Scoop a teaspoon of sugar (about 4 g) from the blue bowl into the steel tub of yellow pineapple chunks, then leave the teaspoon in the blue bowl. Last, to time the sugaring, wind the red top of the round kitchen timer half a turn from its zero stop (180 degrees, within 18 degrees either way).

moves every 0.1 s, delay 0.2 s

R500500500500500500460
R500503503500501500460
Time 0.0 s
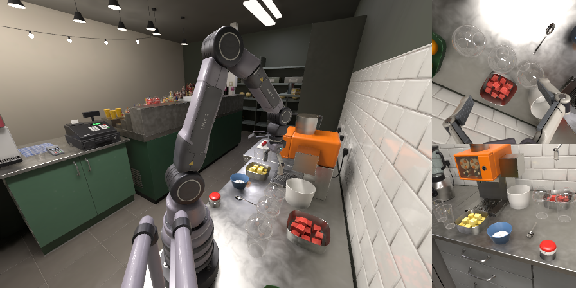C521 R553575386500600500478500597092

R500509507500504500460
R499518515500508500460
R498529523500512501460
R497538531500516501463
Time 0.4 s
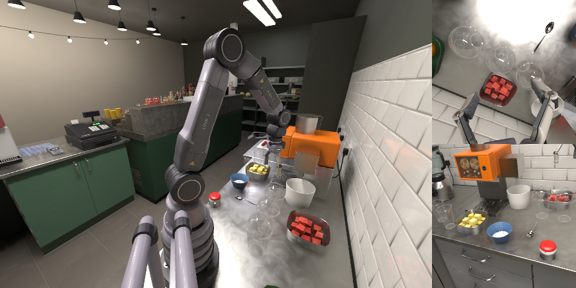C521 R553578389500600500483500599069

R496546538500519501500
R494549541500521501500
R491550542500521501500
R489549542501521500500
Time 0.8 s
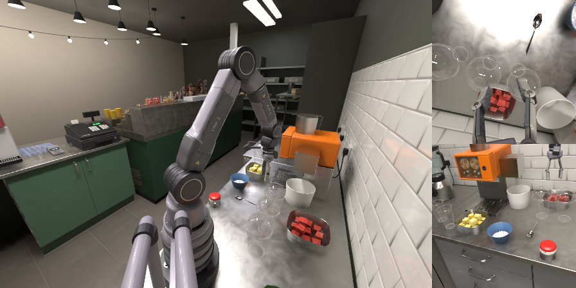C521 R551596404498600500509500600033

R487549542501521501500
R487545539501519501500
R487539534501517500500
R489530526501513500500
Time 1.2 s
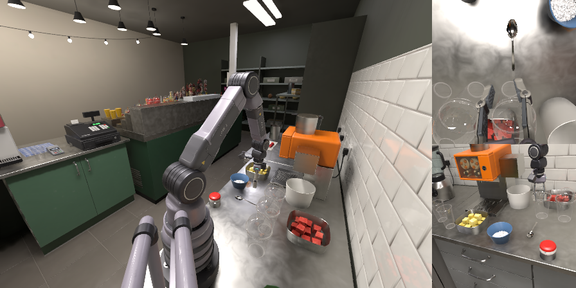C521 R546617421497600501538500593032

R492520517500509501500
R496510509500505500500
hold
R500501501
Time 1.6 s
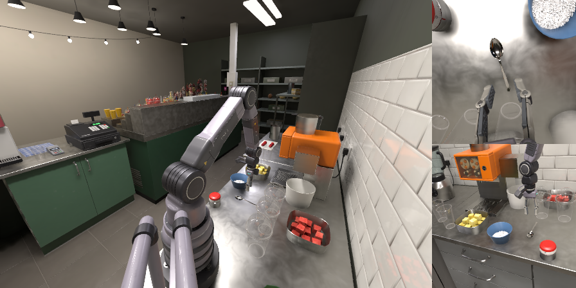C521 R542626429497600501551500586032

R500500500
R500500500500500500490
R501503499
R502509497
R504519495500499501500
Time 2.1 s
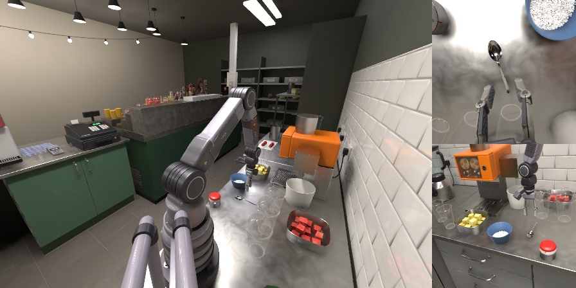C521 R542627429497600502551500586028

R506528492
R507533491500499500500
R506533492
R504528495500499500500
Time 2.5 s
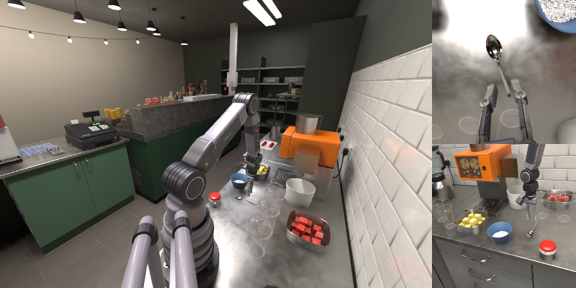C521 R545637426497600501550500587022

R503521497
R501514499
R500508500
R500504500
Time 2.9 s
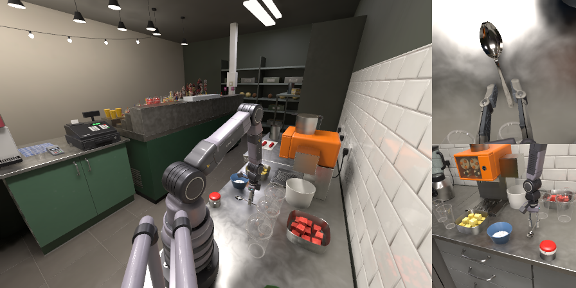C521 R546646425496600501549501587022

hold
R500503499500500500490
R500503499500500500490
R500503500500500500490
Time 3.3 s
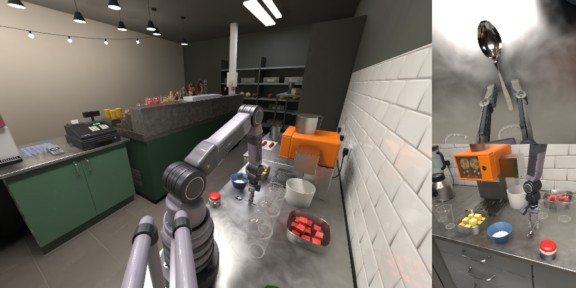C521 R546647425497600502549500587022

R499503500500500500482
hold
hold
R500503500
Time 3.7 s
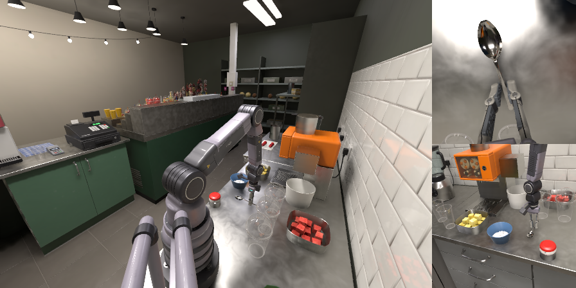C521 R546647425497600502549500587007

hold
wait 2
R500497500
R500490500
R500476503500502500500
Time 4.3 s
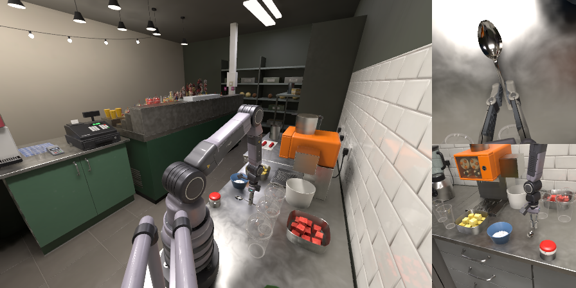C521 R546647425497600502549500587006

R499465507500506501500
R498458516500513501500
R498458525501520501500
R496467535501528501500
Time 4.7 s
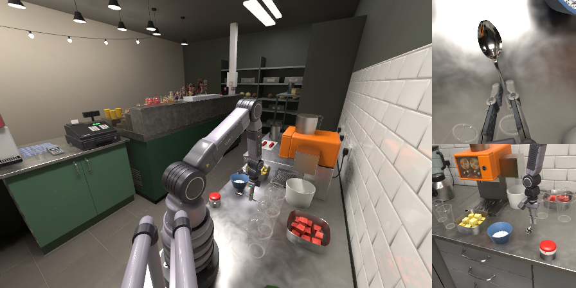C521 R546636427497600502554500584006

R494480541502533502500
R492495541502532502500
R492505537502529501500
R494510526501521500500
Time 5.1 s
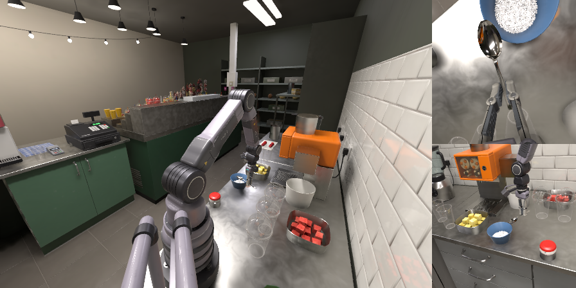C521 R544624442496600506583500556006

R496509517501514500500
R498505508
hold
R501500500
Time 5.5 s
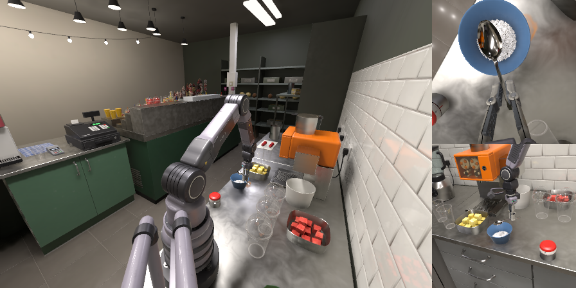C521 R541628452497600508595500531006

hold
R500500500
R500499499498500499500
R500499498494500498500
R501497497489501497500
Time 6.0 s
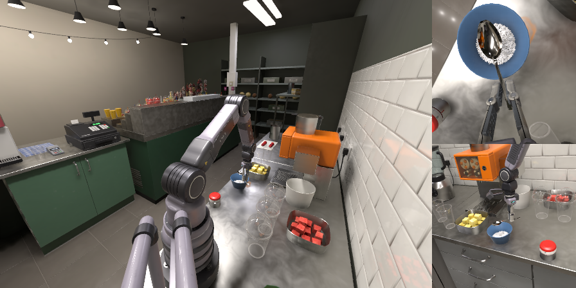C521 R541628452498600507595500531006

R501496495485500496500
R501496495483500494500
R502496495482500493500
R501496496481500493500
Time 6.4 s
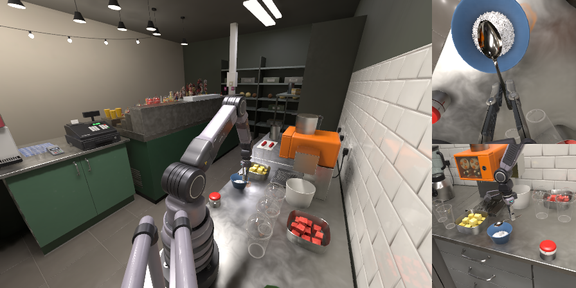C521 R542626450503599488595501531006

R501496497481500494500
R500498499481500494500
R499498500481500494500
R499499500481500494500
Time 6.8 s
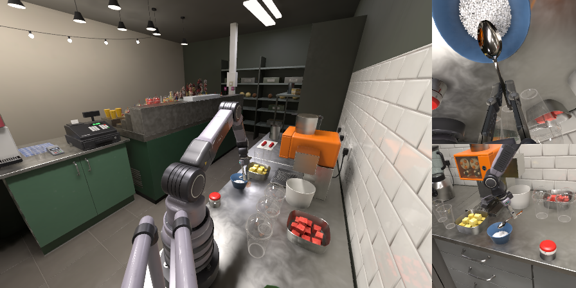C521 R542625449512591461595500531006

R499499501481500494500
R499501502481500494500
R498502503482500494500
R498505505483500495500
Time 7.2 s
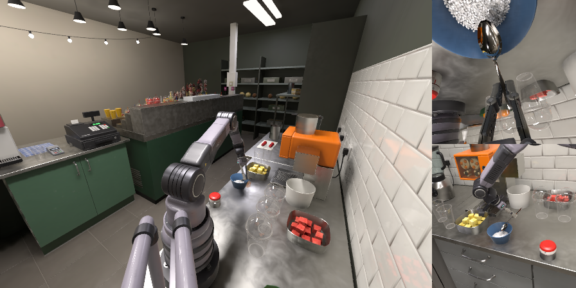C521 R541625449520576438595500531006

R498508507485500495500
R497511507491500497500
R497511507
R498509506504500501500
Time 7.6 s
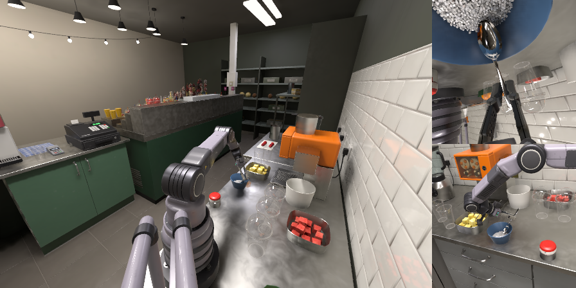C521 R540628452524561424595500531006

R498508505509500503500
R498506506511500504500
R498505507510500503500
R498504508509500503500
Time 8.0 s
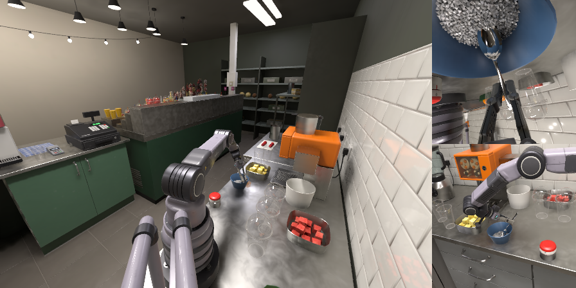C521 R539631454522568431595500531006

R498504508508500502500
R497505508508500503500
R498505507509500503500
R499503505510500503500
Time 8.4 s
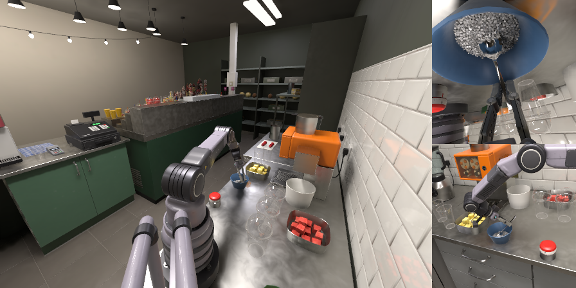C521 R538633457520577439595500531006

R499502502510500503500
R500500500510500503500
R500498499511500504500
R501496498513500504500
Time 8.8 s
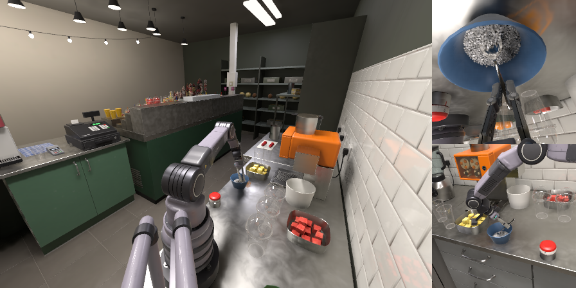C521 R538634459516586451595500531006

R501497496514500505500
R502497494516500506500
R502497494517500506500
R502497493518500506500
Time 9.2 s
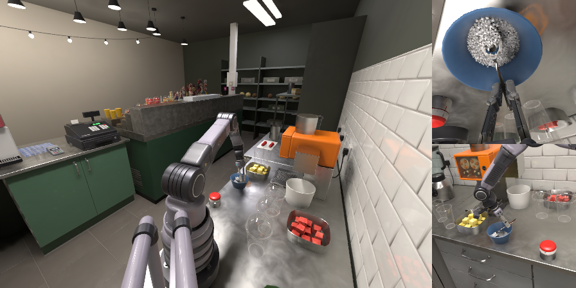C521 R539633457509595469595500531006

R501497493517500506500
R501496494517500505500
R502495495516500505500
R501495496515500505500
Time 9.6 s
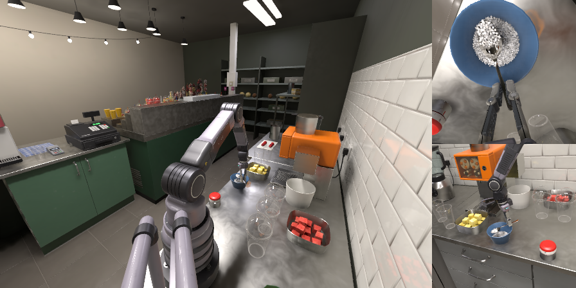C521 R539631454502600494595500531006

R501495497514500505500
R501496498511500503500
R501498499507500502500
hold
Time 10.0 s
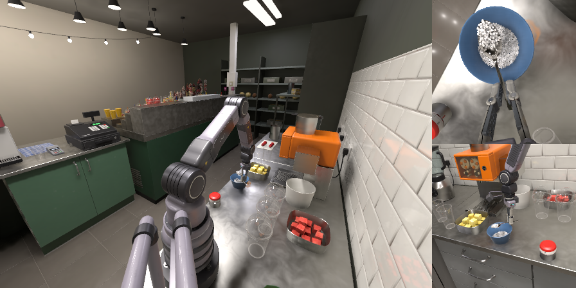C521 R540629453495599513595500531006

R500499500501500501500
hold
hold
hold
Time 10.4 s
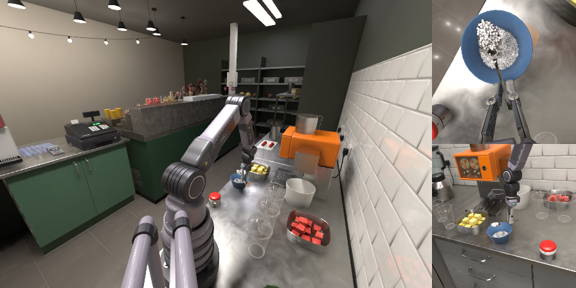C521 R540629453494598516595500530006

R501500500
R505499501500501499500
R511496503499502499500
R522493505498504499500
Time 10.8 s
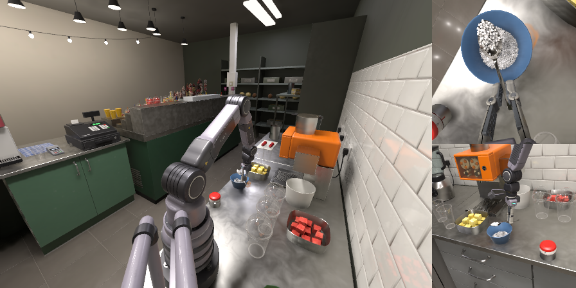C521 R541629453495599516595500530006

R533491507497506499500
R542491508497508499500
R547494508498509500500
R550499506498509500500
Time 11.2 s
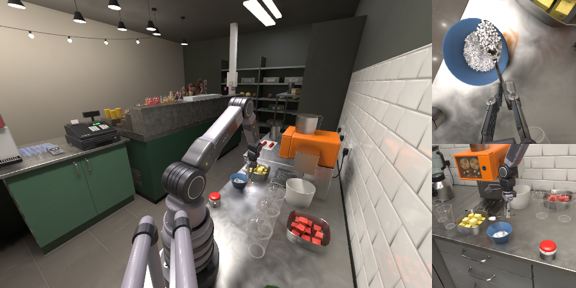C521 R553626456497599513597500522006

R549504504498509499500
R545508503499508499500
R539509502499507500500
R528508501499505500500
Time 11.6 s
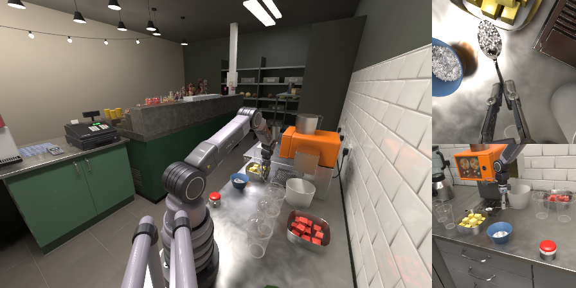C521 R573627458499599511600500510006

R517505500
R508503500500501499500
R503501500
hold
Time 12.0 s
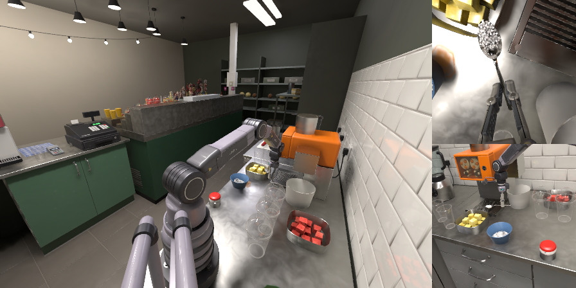C521 R582629458499600510600500505006

hold
hold
hold
hold
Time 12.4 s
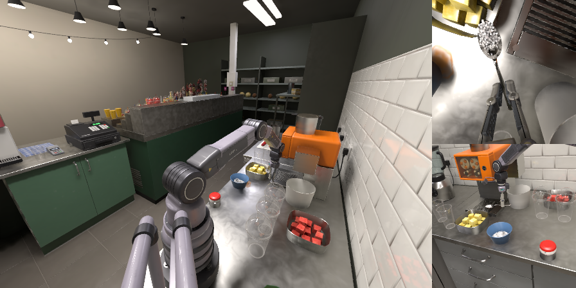C521 R582629458500600510600500505006

R501498501498499497500
R502496501495497494500
R502493502490495488500
R503491502486494483500
R502489504484492480500
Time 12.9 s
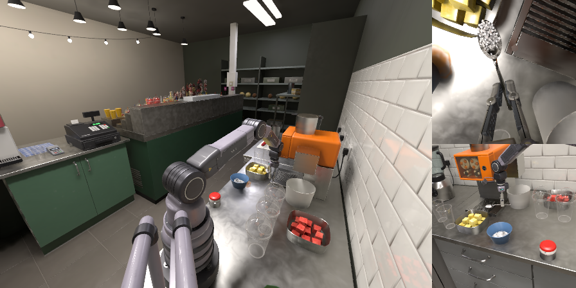C521 R582628458505600505600494508006

R502489505483492479500
R500489506483492478500
R499489507483492478500
R498490508482491478500
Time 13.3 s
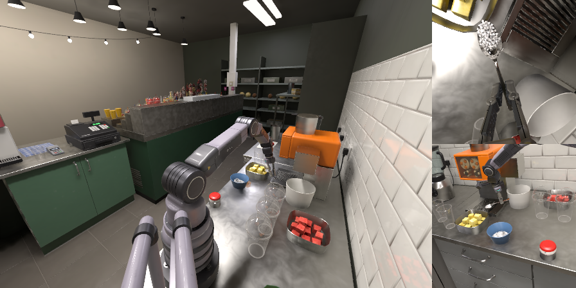C521 R583624460534593485593470522006

R497490509482491478500
R495491509483491478500
R494492510483492479500
R493494510484492479500
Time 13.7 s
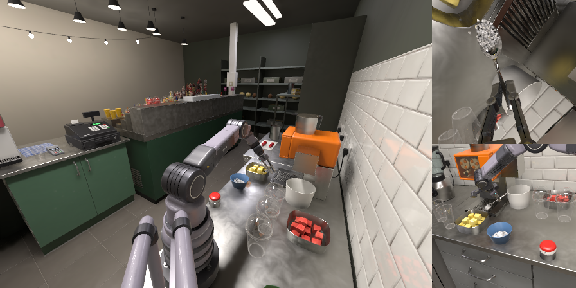C521 R582620463563571470576451543006

R493495510485493481500
R494496508488494485500
R496498505492496490500
R498499502496498495500
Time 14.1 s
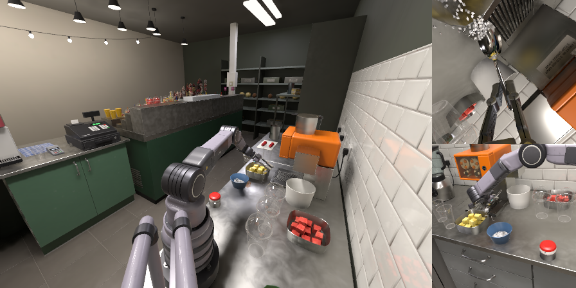C521 R579617467583543465555444562006

hold
hold
hold
hold
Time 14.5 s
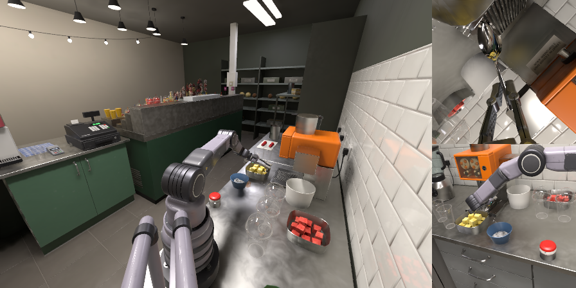C521 R578617468587535465550444567006

R500500500
hold
hold
R497500499500500504500
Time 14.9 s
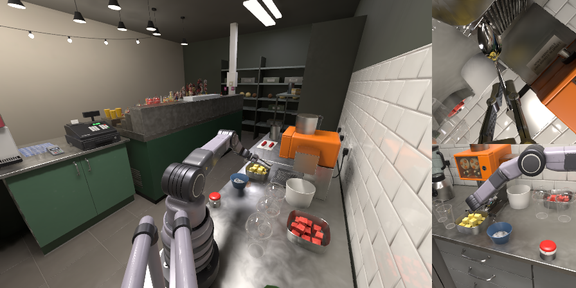C521 R578617468587536465550444567006

R493500498501500509500
R487500496503501518500
R481499493505501525500
R474500491509501531500
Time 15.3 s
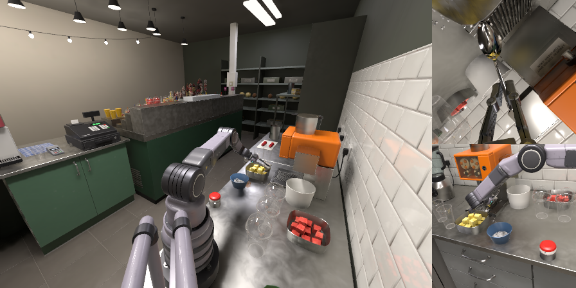C521 R575617467581547465557450566006

R468502489512502535500
R463505488515504537500
R462509487518505536500
R461513487520508533500
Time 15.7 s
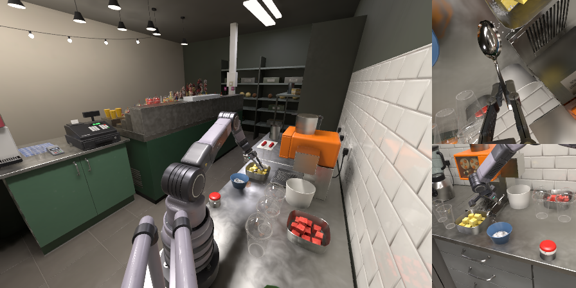C521 R563618463548584475577473558006

R461516487521511530500
R466517487519512524500
R474515488515512517500
R483511491510510510500
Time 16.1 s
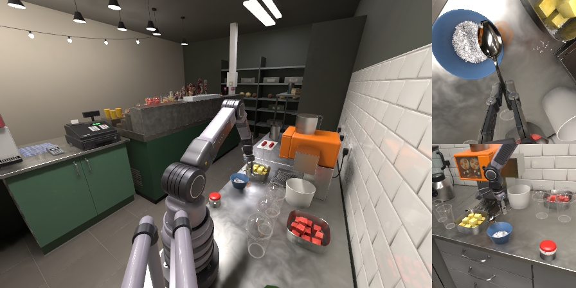C521 R547624458507600498591494542006

R490508494506507506500
R495504497503504503500
R498502499
hold
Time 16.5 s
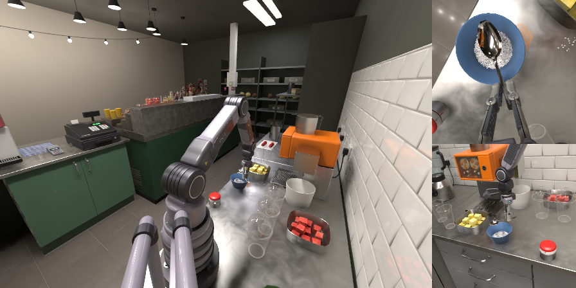C521 R542627455497600508595500531006

hold
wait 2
R500499499498500499500
R501498497494500498500
R502497496489500497500
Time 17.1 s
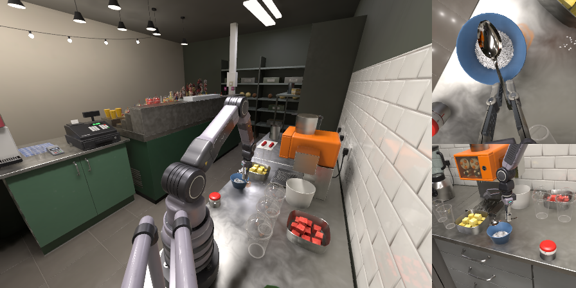C521 R542627455498600507595500531006

R502497495485500495500
R503497494483500494500
R503497494482500494500
R502496496481500494500
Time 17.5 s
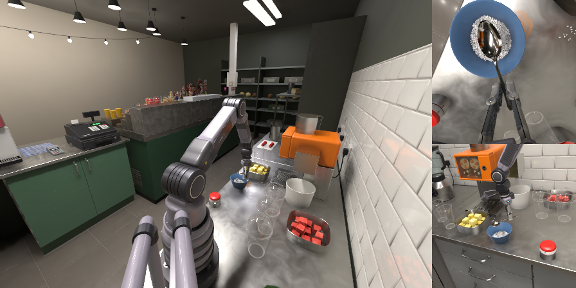C521 R543626453504599488595500531006

R502497497481500494500
R502498498481500494500
R501498498482500494500
R500499499482500494500
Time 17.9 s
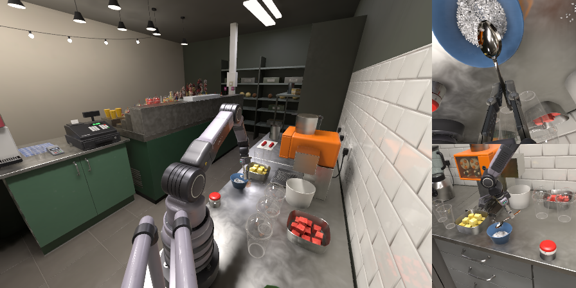C521 R544625451512592462595500531006

R501500500482500494500
R500501501481500494500
R500502502482500494500
R499506505483500495500
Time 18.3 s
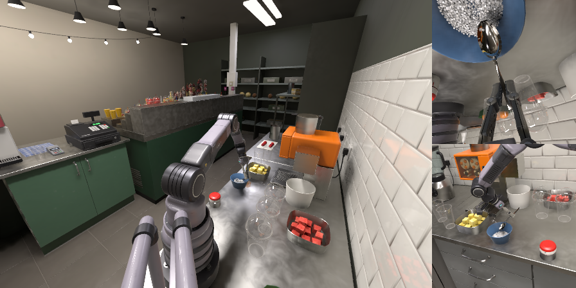C521 R544625451519577439595500531006

R499509507486500495500
R498510507491500497500
R498510507496500499500
R499509507502500501500
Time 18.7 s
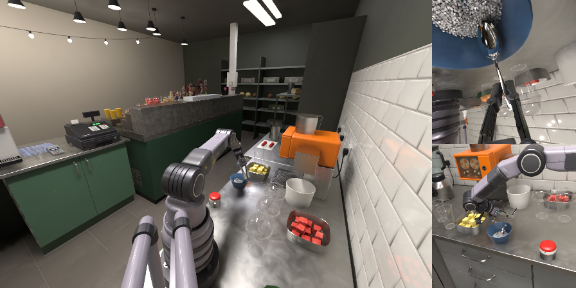C521 R543628454524562425595500531006

R499507506507500502500
R499505507509500503500
R498504508508500503500
R497503509507500502500
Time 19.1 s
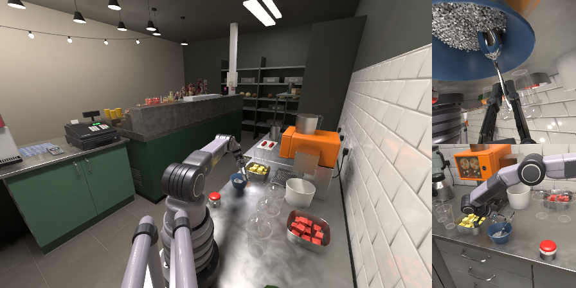C521 R543631456522568430595500531006

R497503509506500502500
R498503507507500502500
R500503505509500503500
R501501502510500503500
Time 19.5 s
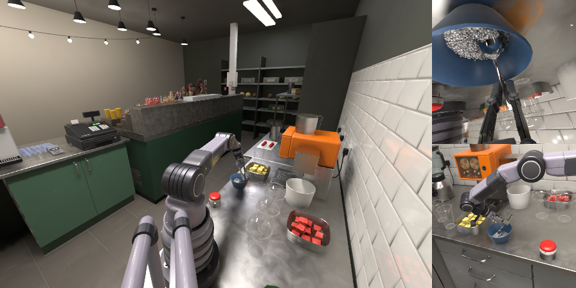C521 R542632460520575437595500531006

R501499499511500503500
R501498498512500504500
R502497497513500504500
R502498496515500505500
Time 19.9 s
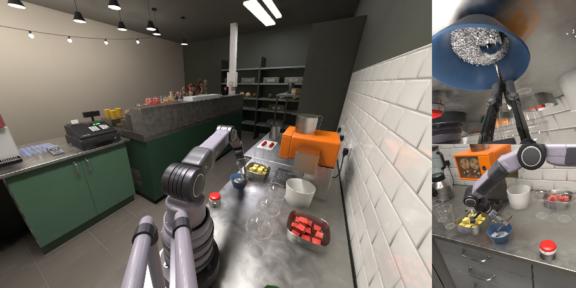C521 R542632460516584449595500531006

R500498495516500506500
R500499493517500506500
R500499492518500506500
R500499493518500506500
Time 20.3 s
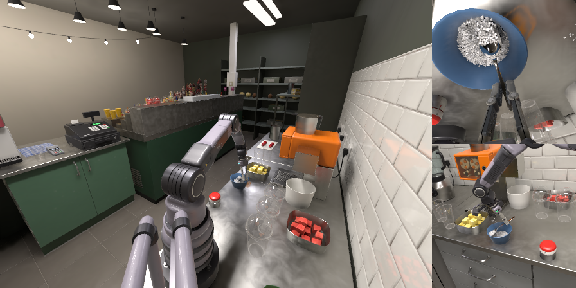C521 R542632458509595469595500531006

R499498494518500506500
R499497495517500505500
R499496496516500505500
R499496497515500505500
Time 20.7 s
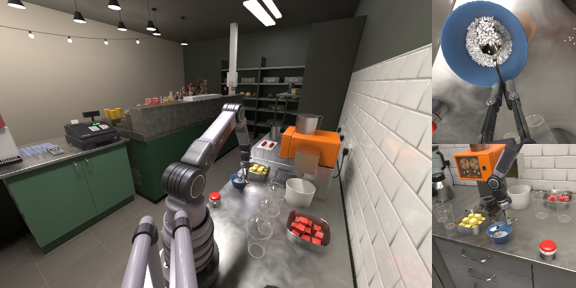C521 R542631455501600495595500531006

R499496497514500504500
R499497498510500503500
R500498499506500502500
R500500500503500501500
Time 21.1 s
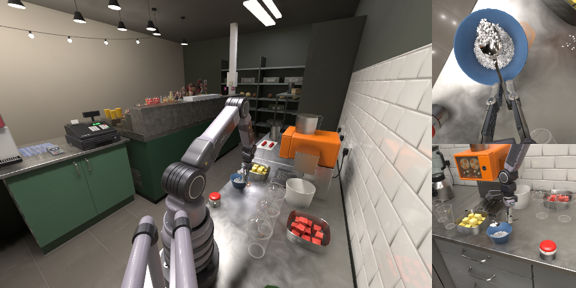C521 R542629454496599514595500530006

hold
R500500500
hold
hold
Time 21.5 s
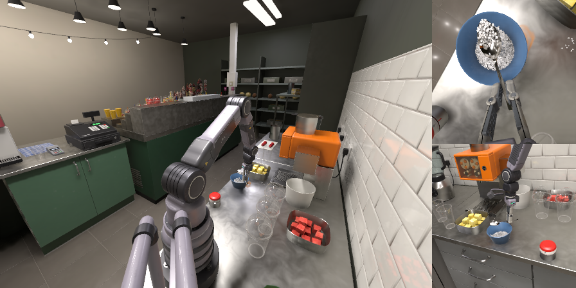C521 R542629454495599516595500530006

hold
hold
hold
R504497498500501500500
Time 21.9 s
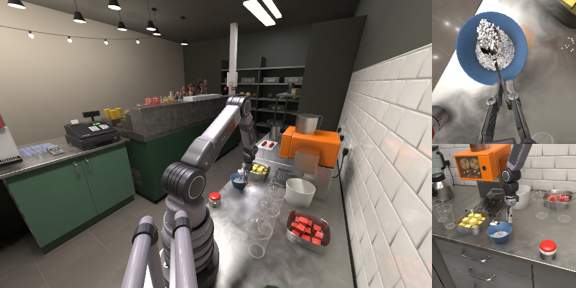C521 R542629454495599516595500530006

R510494495499503500500
R520492494497506500500
R529491496497508499500
R537493501497510499500
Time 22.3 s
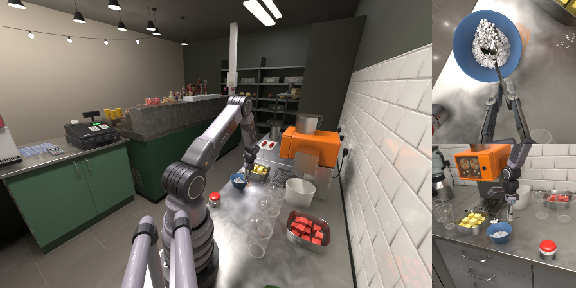C521 R546627452496599515596500526006

R543496506497510499500
R546502511498509499500
R546506515499507499500
R542508516499506500500
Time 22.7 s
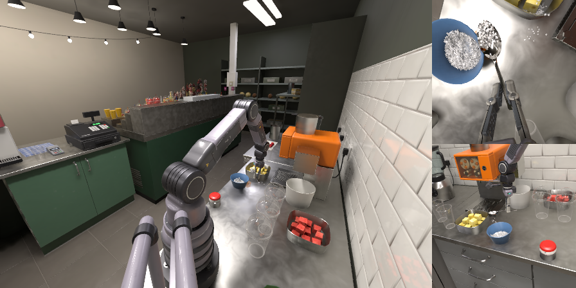C521 R563626454498599511599500513006

R535508515499505500500
R526506511
R516504508500502499500
R508502504
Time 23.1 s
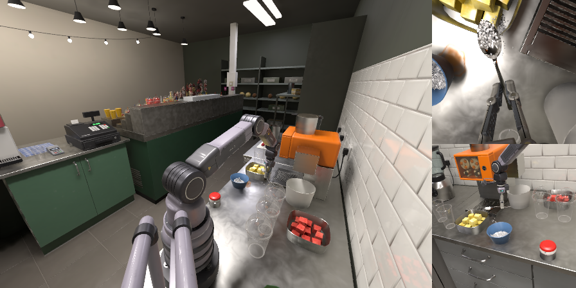C521 R578629460499600510600501506006

hold
hold
hold
hold
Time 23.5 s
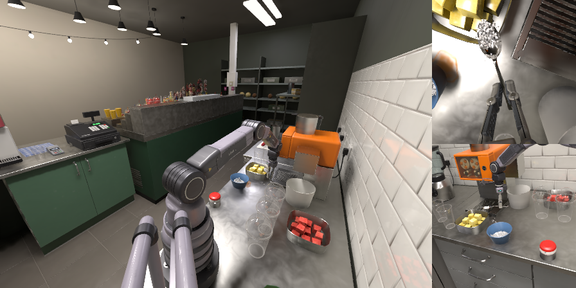C521 R580629461500600510600500505006

R500498501498499497500
R501496501495498494500
R502493502490495488500
R503491503486493483500
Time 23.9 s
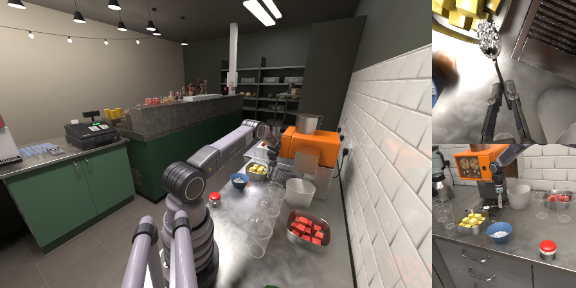C521 R580629461504600506600496507006

R502489504484492480500
R501488505483492479500
R500488506483492478500
R499489507483492478500
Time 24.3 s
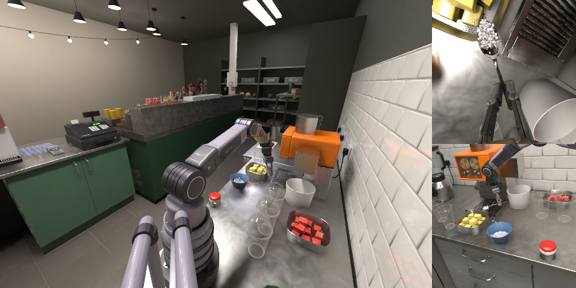C521 R581624463530594487594473521006

R498490508483492479500
R496491509482491478500
R495491509482491478500
R494492510483492479500
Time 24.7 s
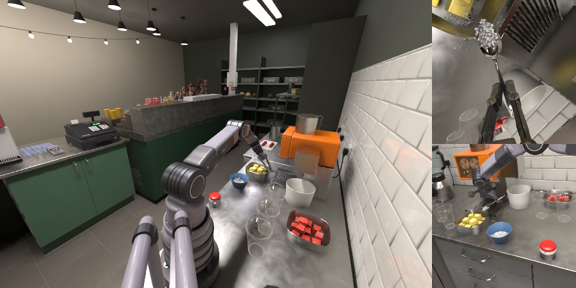C521 R580620466560575471578453541006

R493493510484492479500
R492495510485492480500
R494497508488494485500
R496499505492496491500
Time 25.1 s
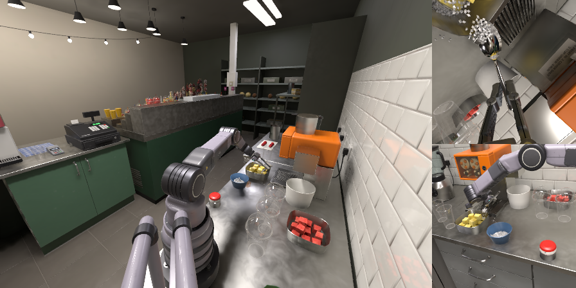C521 R577617470582546465557444561006

R498499502496498496500
hold
hold
hold
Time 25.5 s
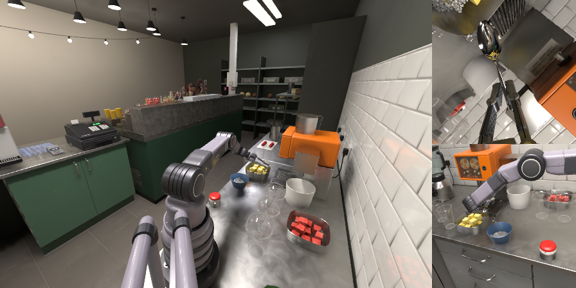C521 R576617471587536465550445567006

hold
hold
hold
R498499499499500504500
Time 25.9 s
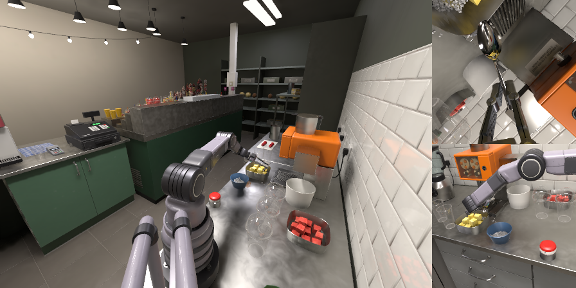C521 R576617471587536465550445567006

R495497498498499509500
R491493496498498518500
R486491494498497526500
R480491491499495533500
R475492489501493538500
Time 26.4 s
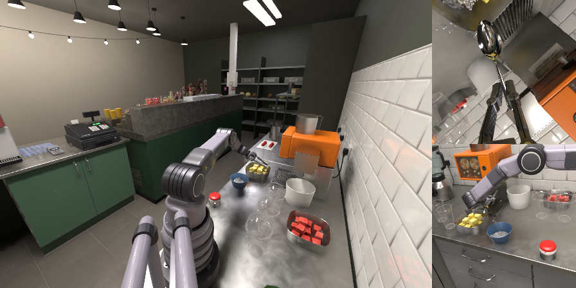C521 R573615470580550466557456569006

R471497488505492540500
R469505488509492539500
R468515488512492538500
R467523488514492536500
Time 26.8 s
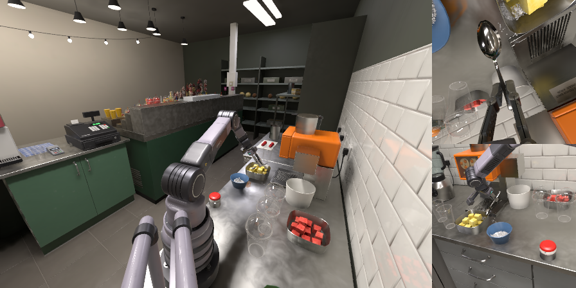C521 R562613466546585475565487575006

R471527488515495529500
R476527489514498523500
R484521492511500515500
R491515495507500509500
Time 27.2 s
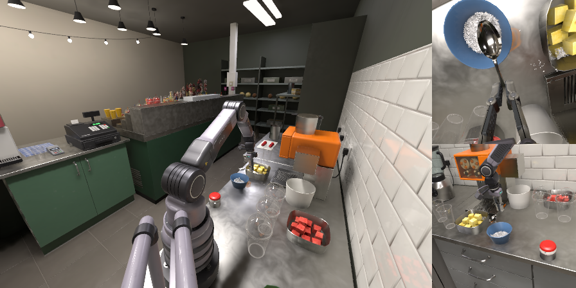C521 R550622461504600497560500580006

R496508498
hold
hold
hold
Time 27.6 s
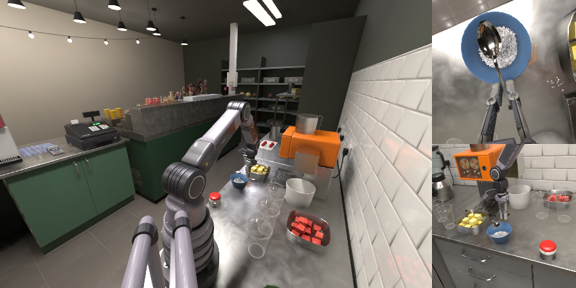C521 R546627459493600505560500580006

R501500499498500498500
R502499498496500495500
R502499498493500491500
R503499498491500487500
R504499498489500485500
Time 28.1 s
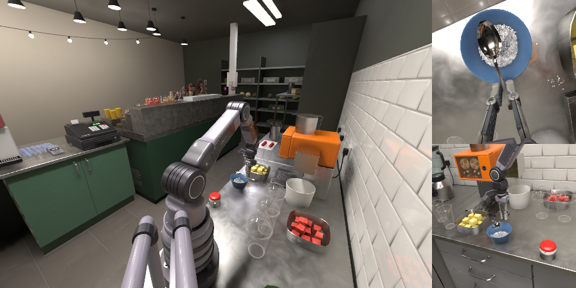C521 R547627459498600501560500580006

R503499498488500484500
R502499498488500484500
R501500499488500483500
R501500500488500483500
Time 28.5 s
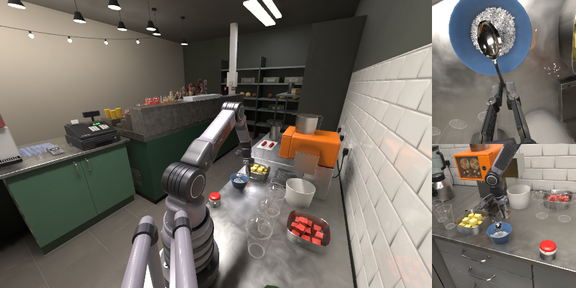C521 R548627458519597485560500580006

R500501500488500484500
R499503501489500485500
R498505501490500487500
R498508502494500492500
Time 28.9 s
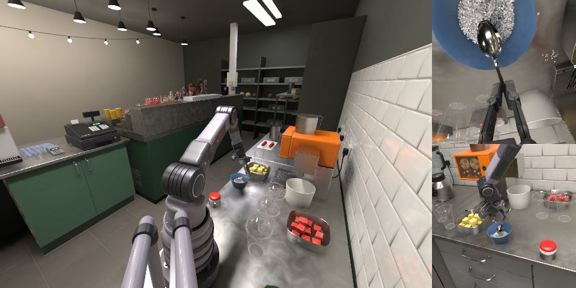C521 R548627458540586470560500580006

R498511501497500496500
R498511501
R498508501500500500518
hold
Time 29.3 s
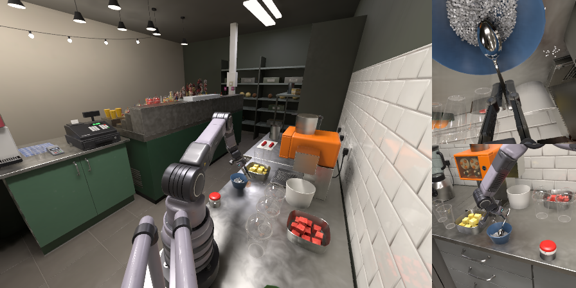C521 R547631458549579463560500580006

R500501500
hold
hold
hold
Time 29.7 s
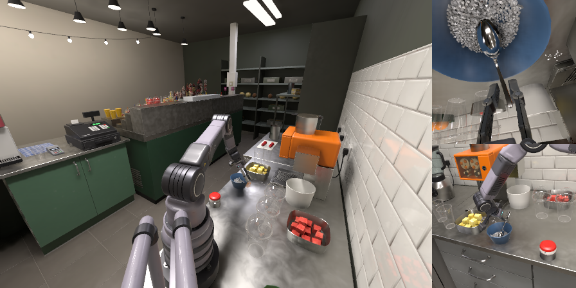C521 R547632458549579463560500580023

hold
hold
hold
hold
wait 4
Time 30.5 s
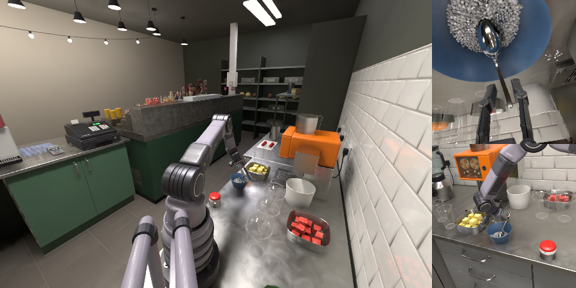C521 R547632458549579463560500580024

R498493502
R496486503
R491479503498497503500
R487476500497492507540
R481478497495485513540
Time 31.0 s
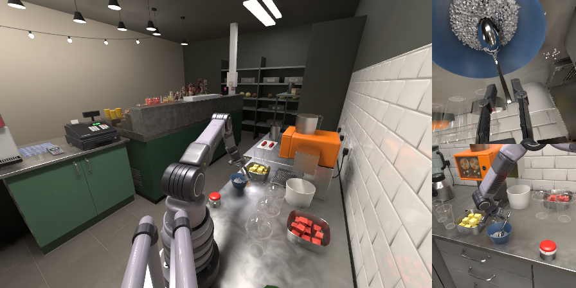C521 R546629459549579463560500580024

R476484493493479518540
R473492488493474521540
R472498484493469523540
R471501482494467523532
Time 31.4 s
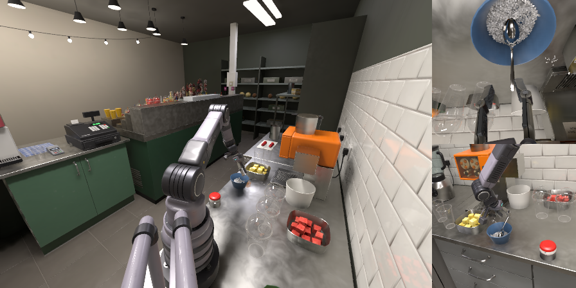C521 R537621457541585467537517591041

R470501481495466523500
R470500479497465522500
R471500478499464520500
R472501478501464518500
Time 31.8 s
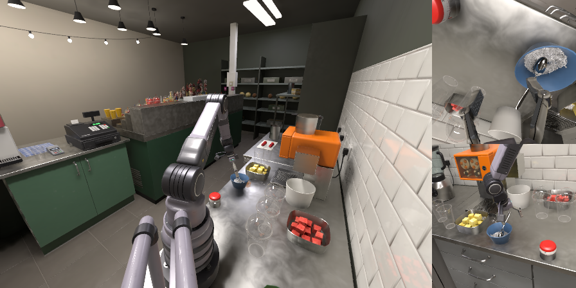C521 R525621449525594476484528595076

R472501477502464517500
R473501476503463515500
R474500475503463512500
R475500474504463509500
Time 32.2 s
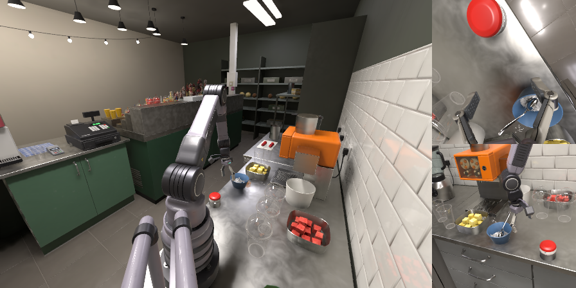C521 R513621440509599487433516573077

R476500474505464507500
R480500476504468505500
R484500480503472503500
R488500485502479502500
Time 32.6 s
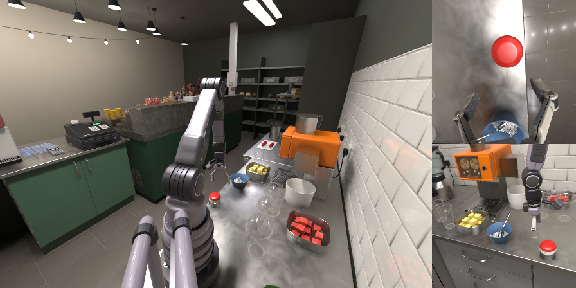C521 R503621429502600497405503530077

R491500491502486501500
R495500496501493500500
hold
hold
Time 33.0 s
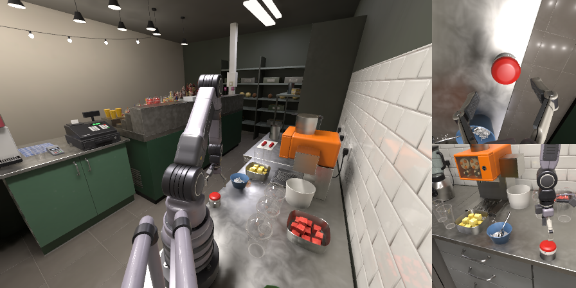C521 R499621424500600500400500504077

hold
R500505500
R500512500
R500521499
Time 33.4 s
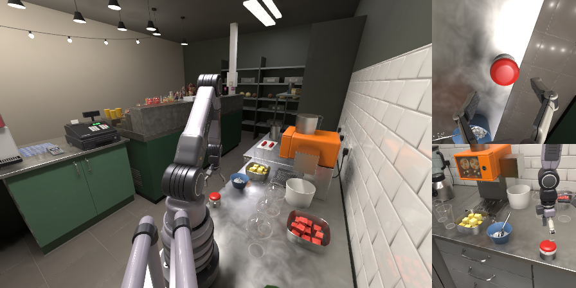C521 R498622424500600500400500503077

R499528499
R499530499
R499526500500500500500
R500517500
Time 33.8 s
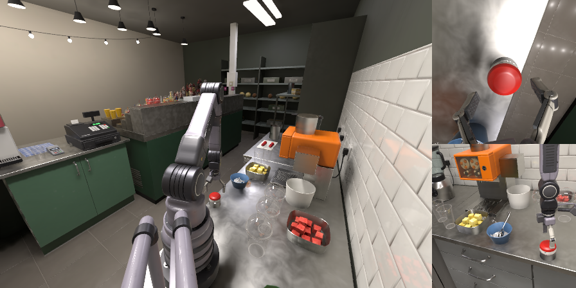C521 R498632423500600500400500503077

R500510500
hold
hold
hold
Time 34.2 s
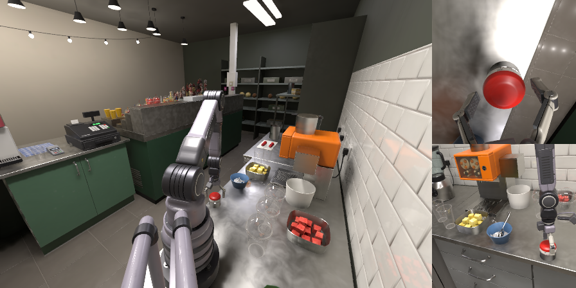C521 R498637423500600500400500503077

R500500500500500500472
hold
hold
hold
hold
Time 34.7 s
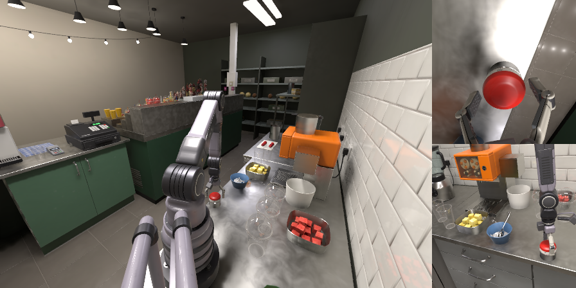C521 R498637423500600500400500503066

hold
hold
hold
hold
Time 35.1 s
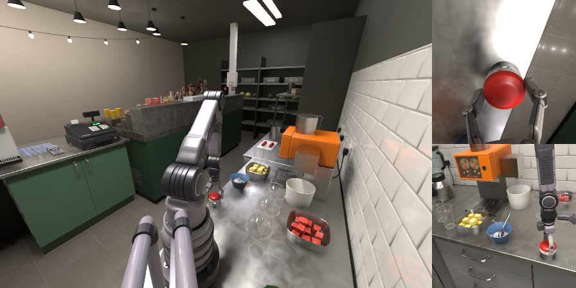C521 R498637423500600500400500503061

hold
R500504500
R500507500500502500500
R500508500500510500500
R500508500500520500500
R500507500500531500500
R500506500500540500500
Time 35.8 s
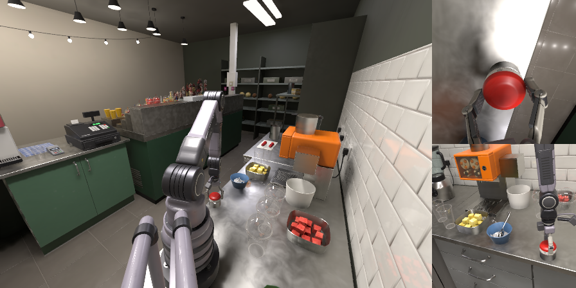C521 R498638423500600500401500517061

R500506500500544500500
R500506499500545500500
R500506499500545500500
R501506499500546500500
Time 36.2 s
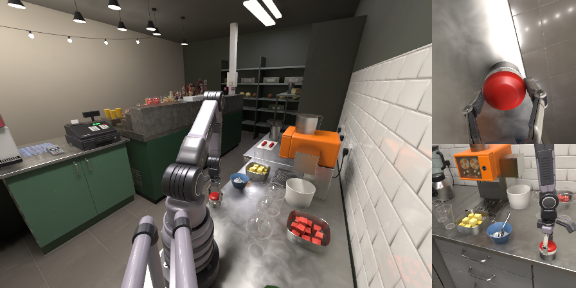C521 R498638423500600500427500569061

R501506499500545500500
R501506499500545500500
R500506499499545500500
R500506499499546501500
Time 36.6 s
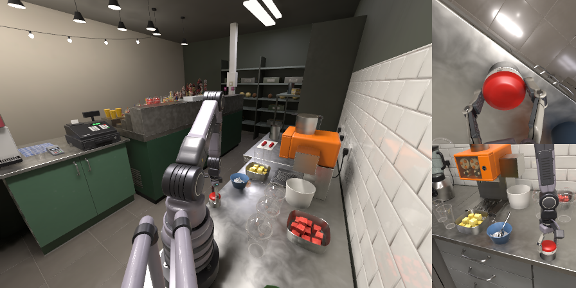C521 R498638424500600501482500598061

R500506499500546501500
R500506498500545500500
R500506498499545500500
R500506498499546500500
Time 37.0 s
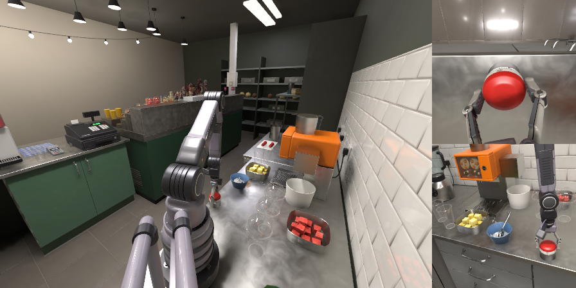C521 R498638424500600501545499589061

R500506498499545500500
R500506498499545500500
R500506498499545500500
R500506498499544500500
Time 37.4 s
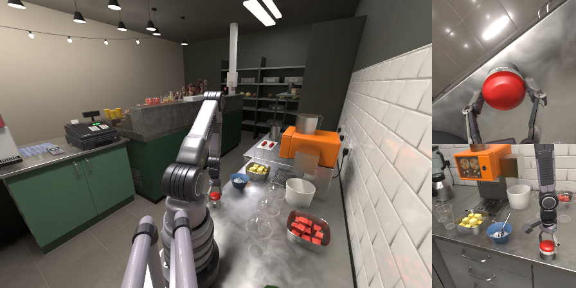C521 R498638424500600501589500545061

R500506498499538500500
R500506498499529500500
R499506498500517501500
hold
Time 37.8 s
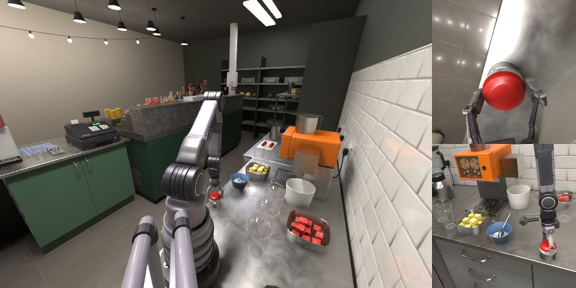C521 R498638424500600500600500494061

hold
R499506498499500500500
hold
hold
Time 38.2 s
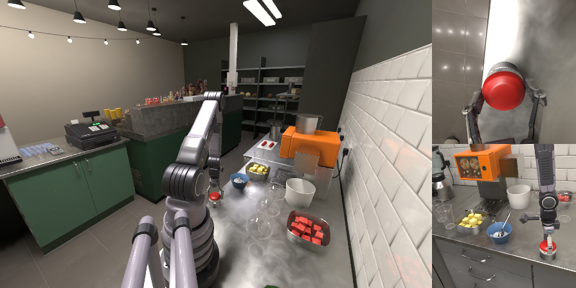C521 R498638424500600501599500488061

hold
R499503498
R499500498499500501515
hold
R500500499500500500500
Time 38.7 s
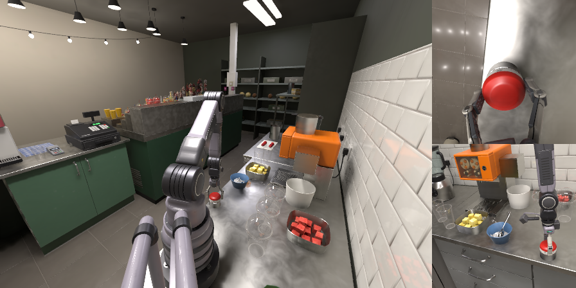C521 R498638423500600500599500488062

hold
hold
hold
R500499500
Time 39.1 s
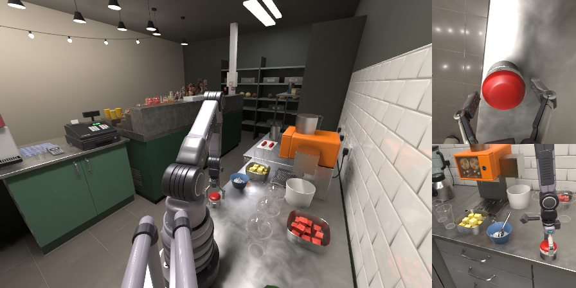C521 R498638423500600500599500488076

R500494500
R500487500
R501476500
R501466500
R500461500
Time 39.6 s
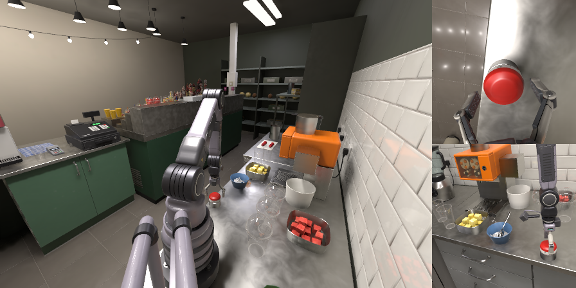C521 R498633423500600500599500489076

R499462500
R500470500
R500481500
R500492500
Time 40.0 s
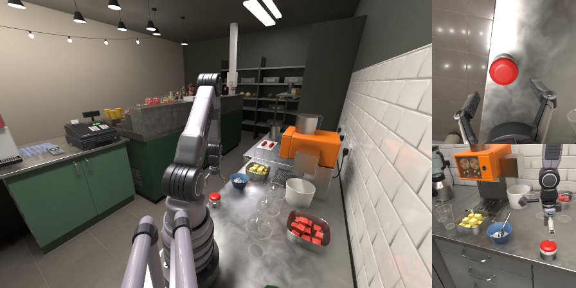C521 R498618423500600500599500489076

R500497500
hold
hold
hold
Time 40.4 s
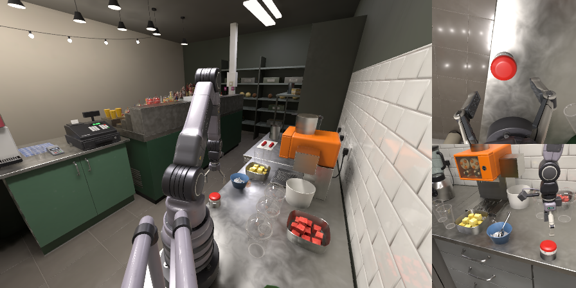C521 R498615423500600500599500489076

hold
hold
hold
hold
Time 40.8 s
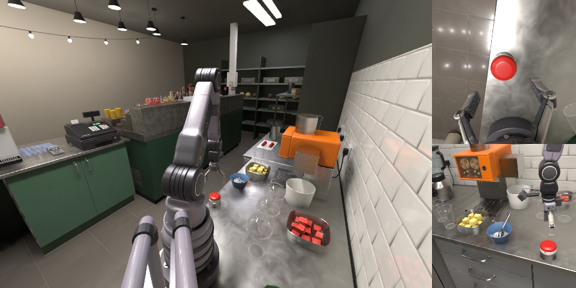C521 R498615423500600500599500489076

hold
hold
hold
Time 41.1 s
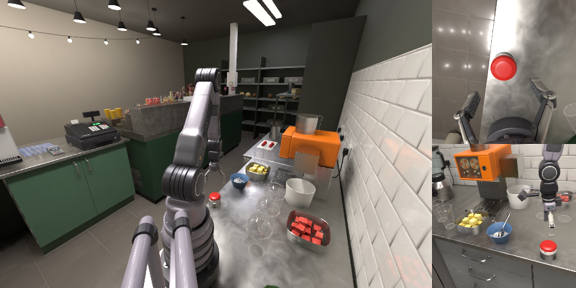C521 R498615423500600500599500489076

hold
hold
hold
hold
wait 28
done
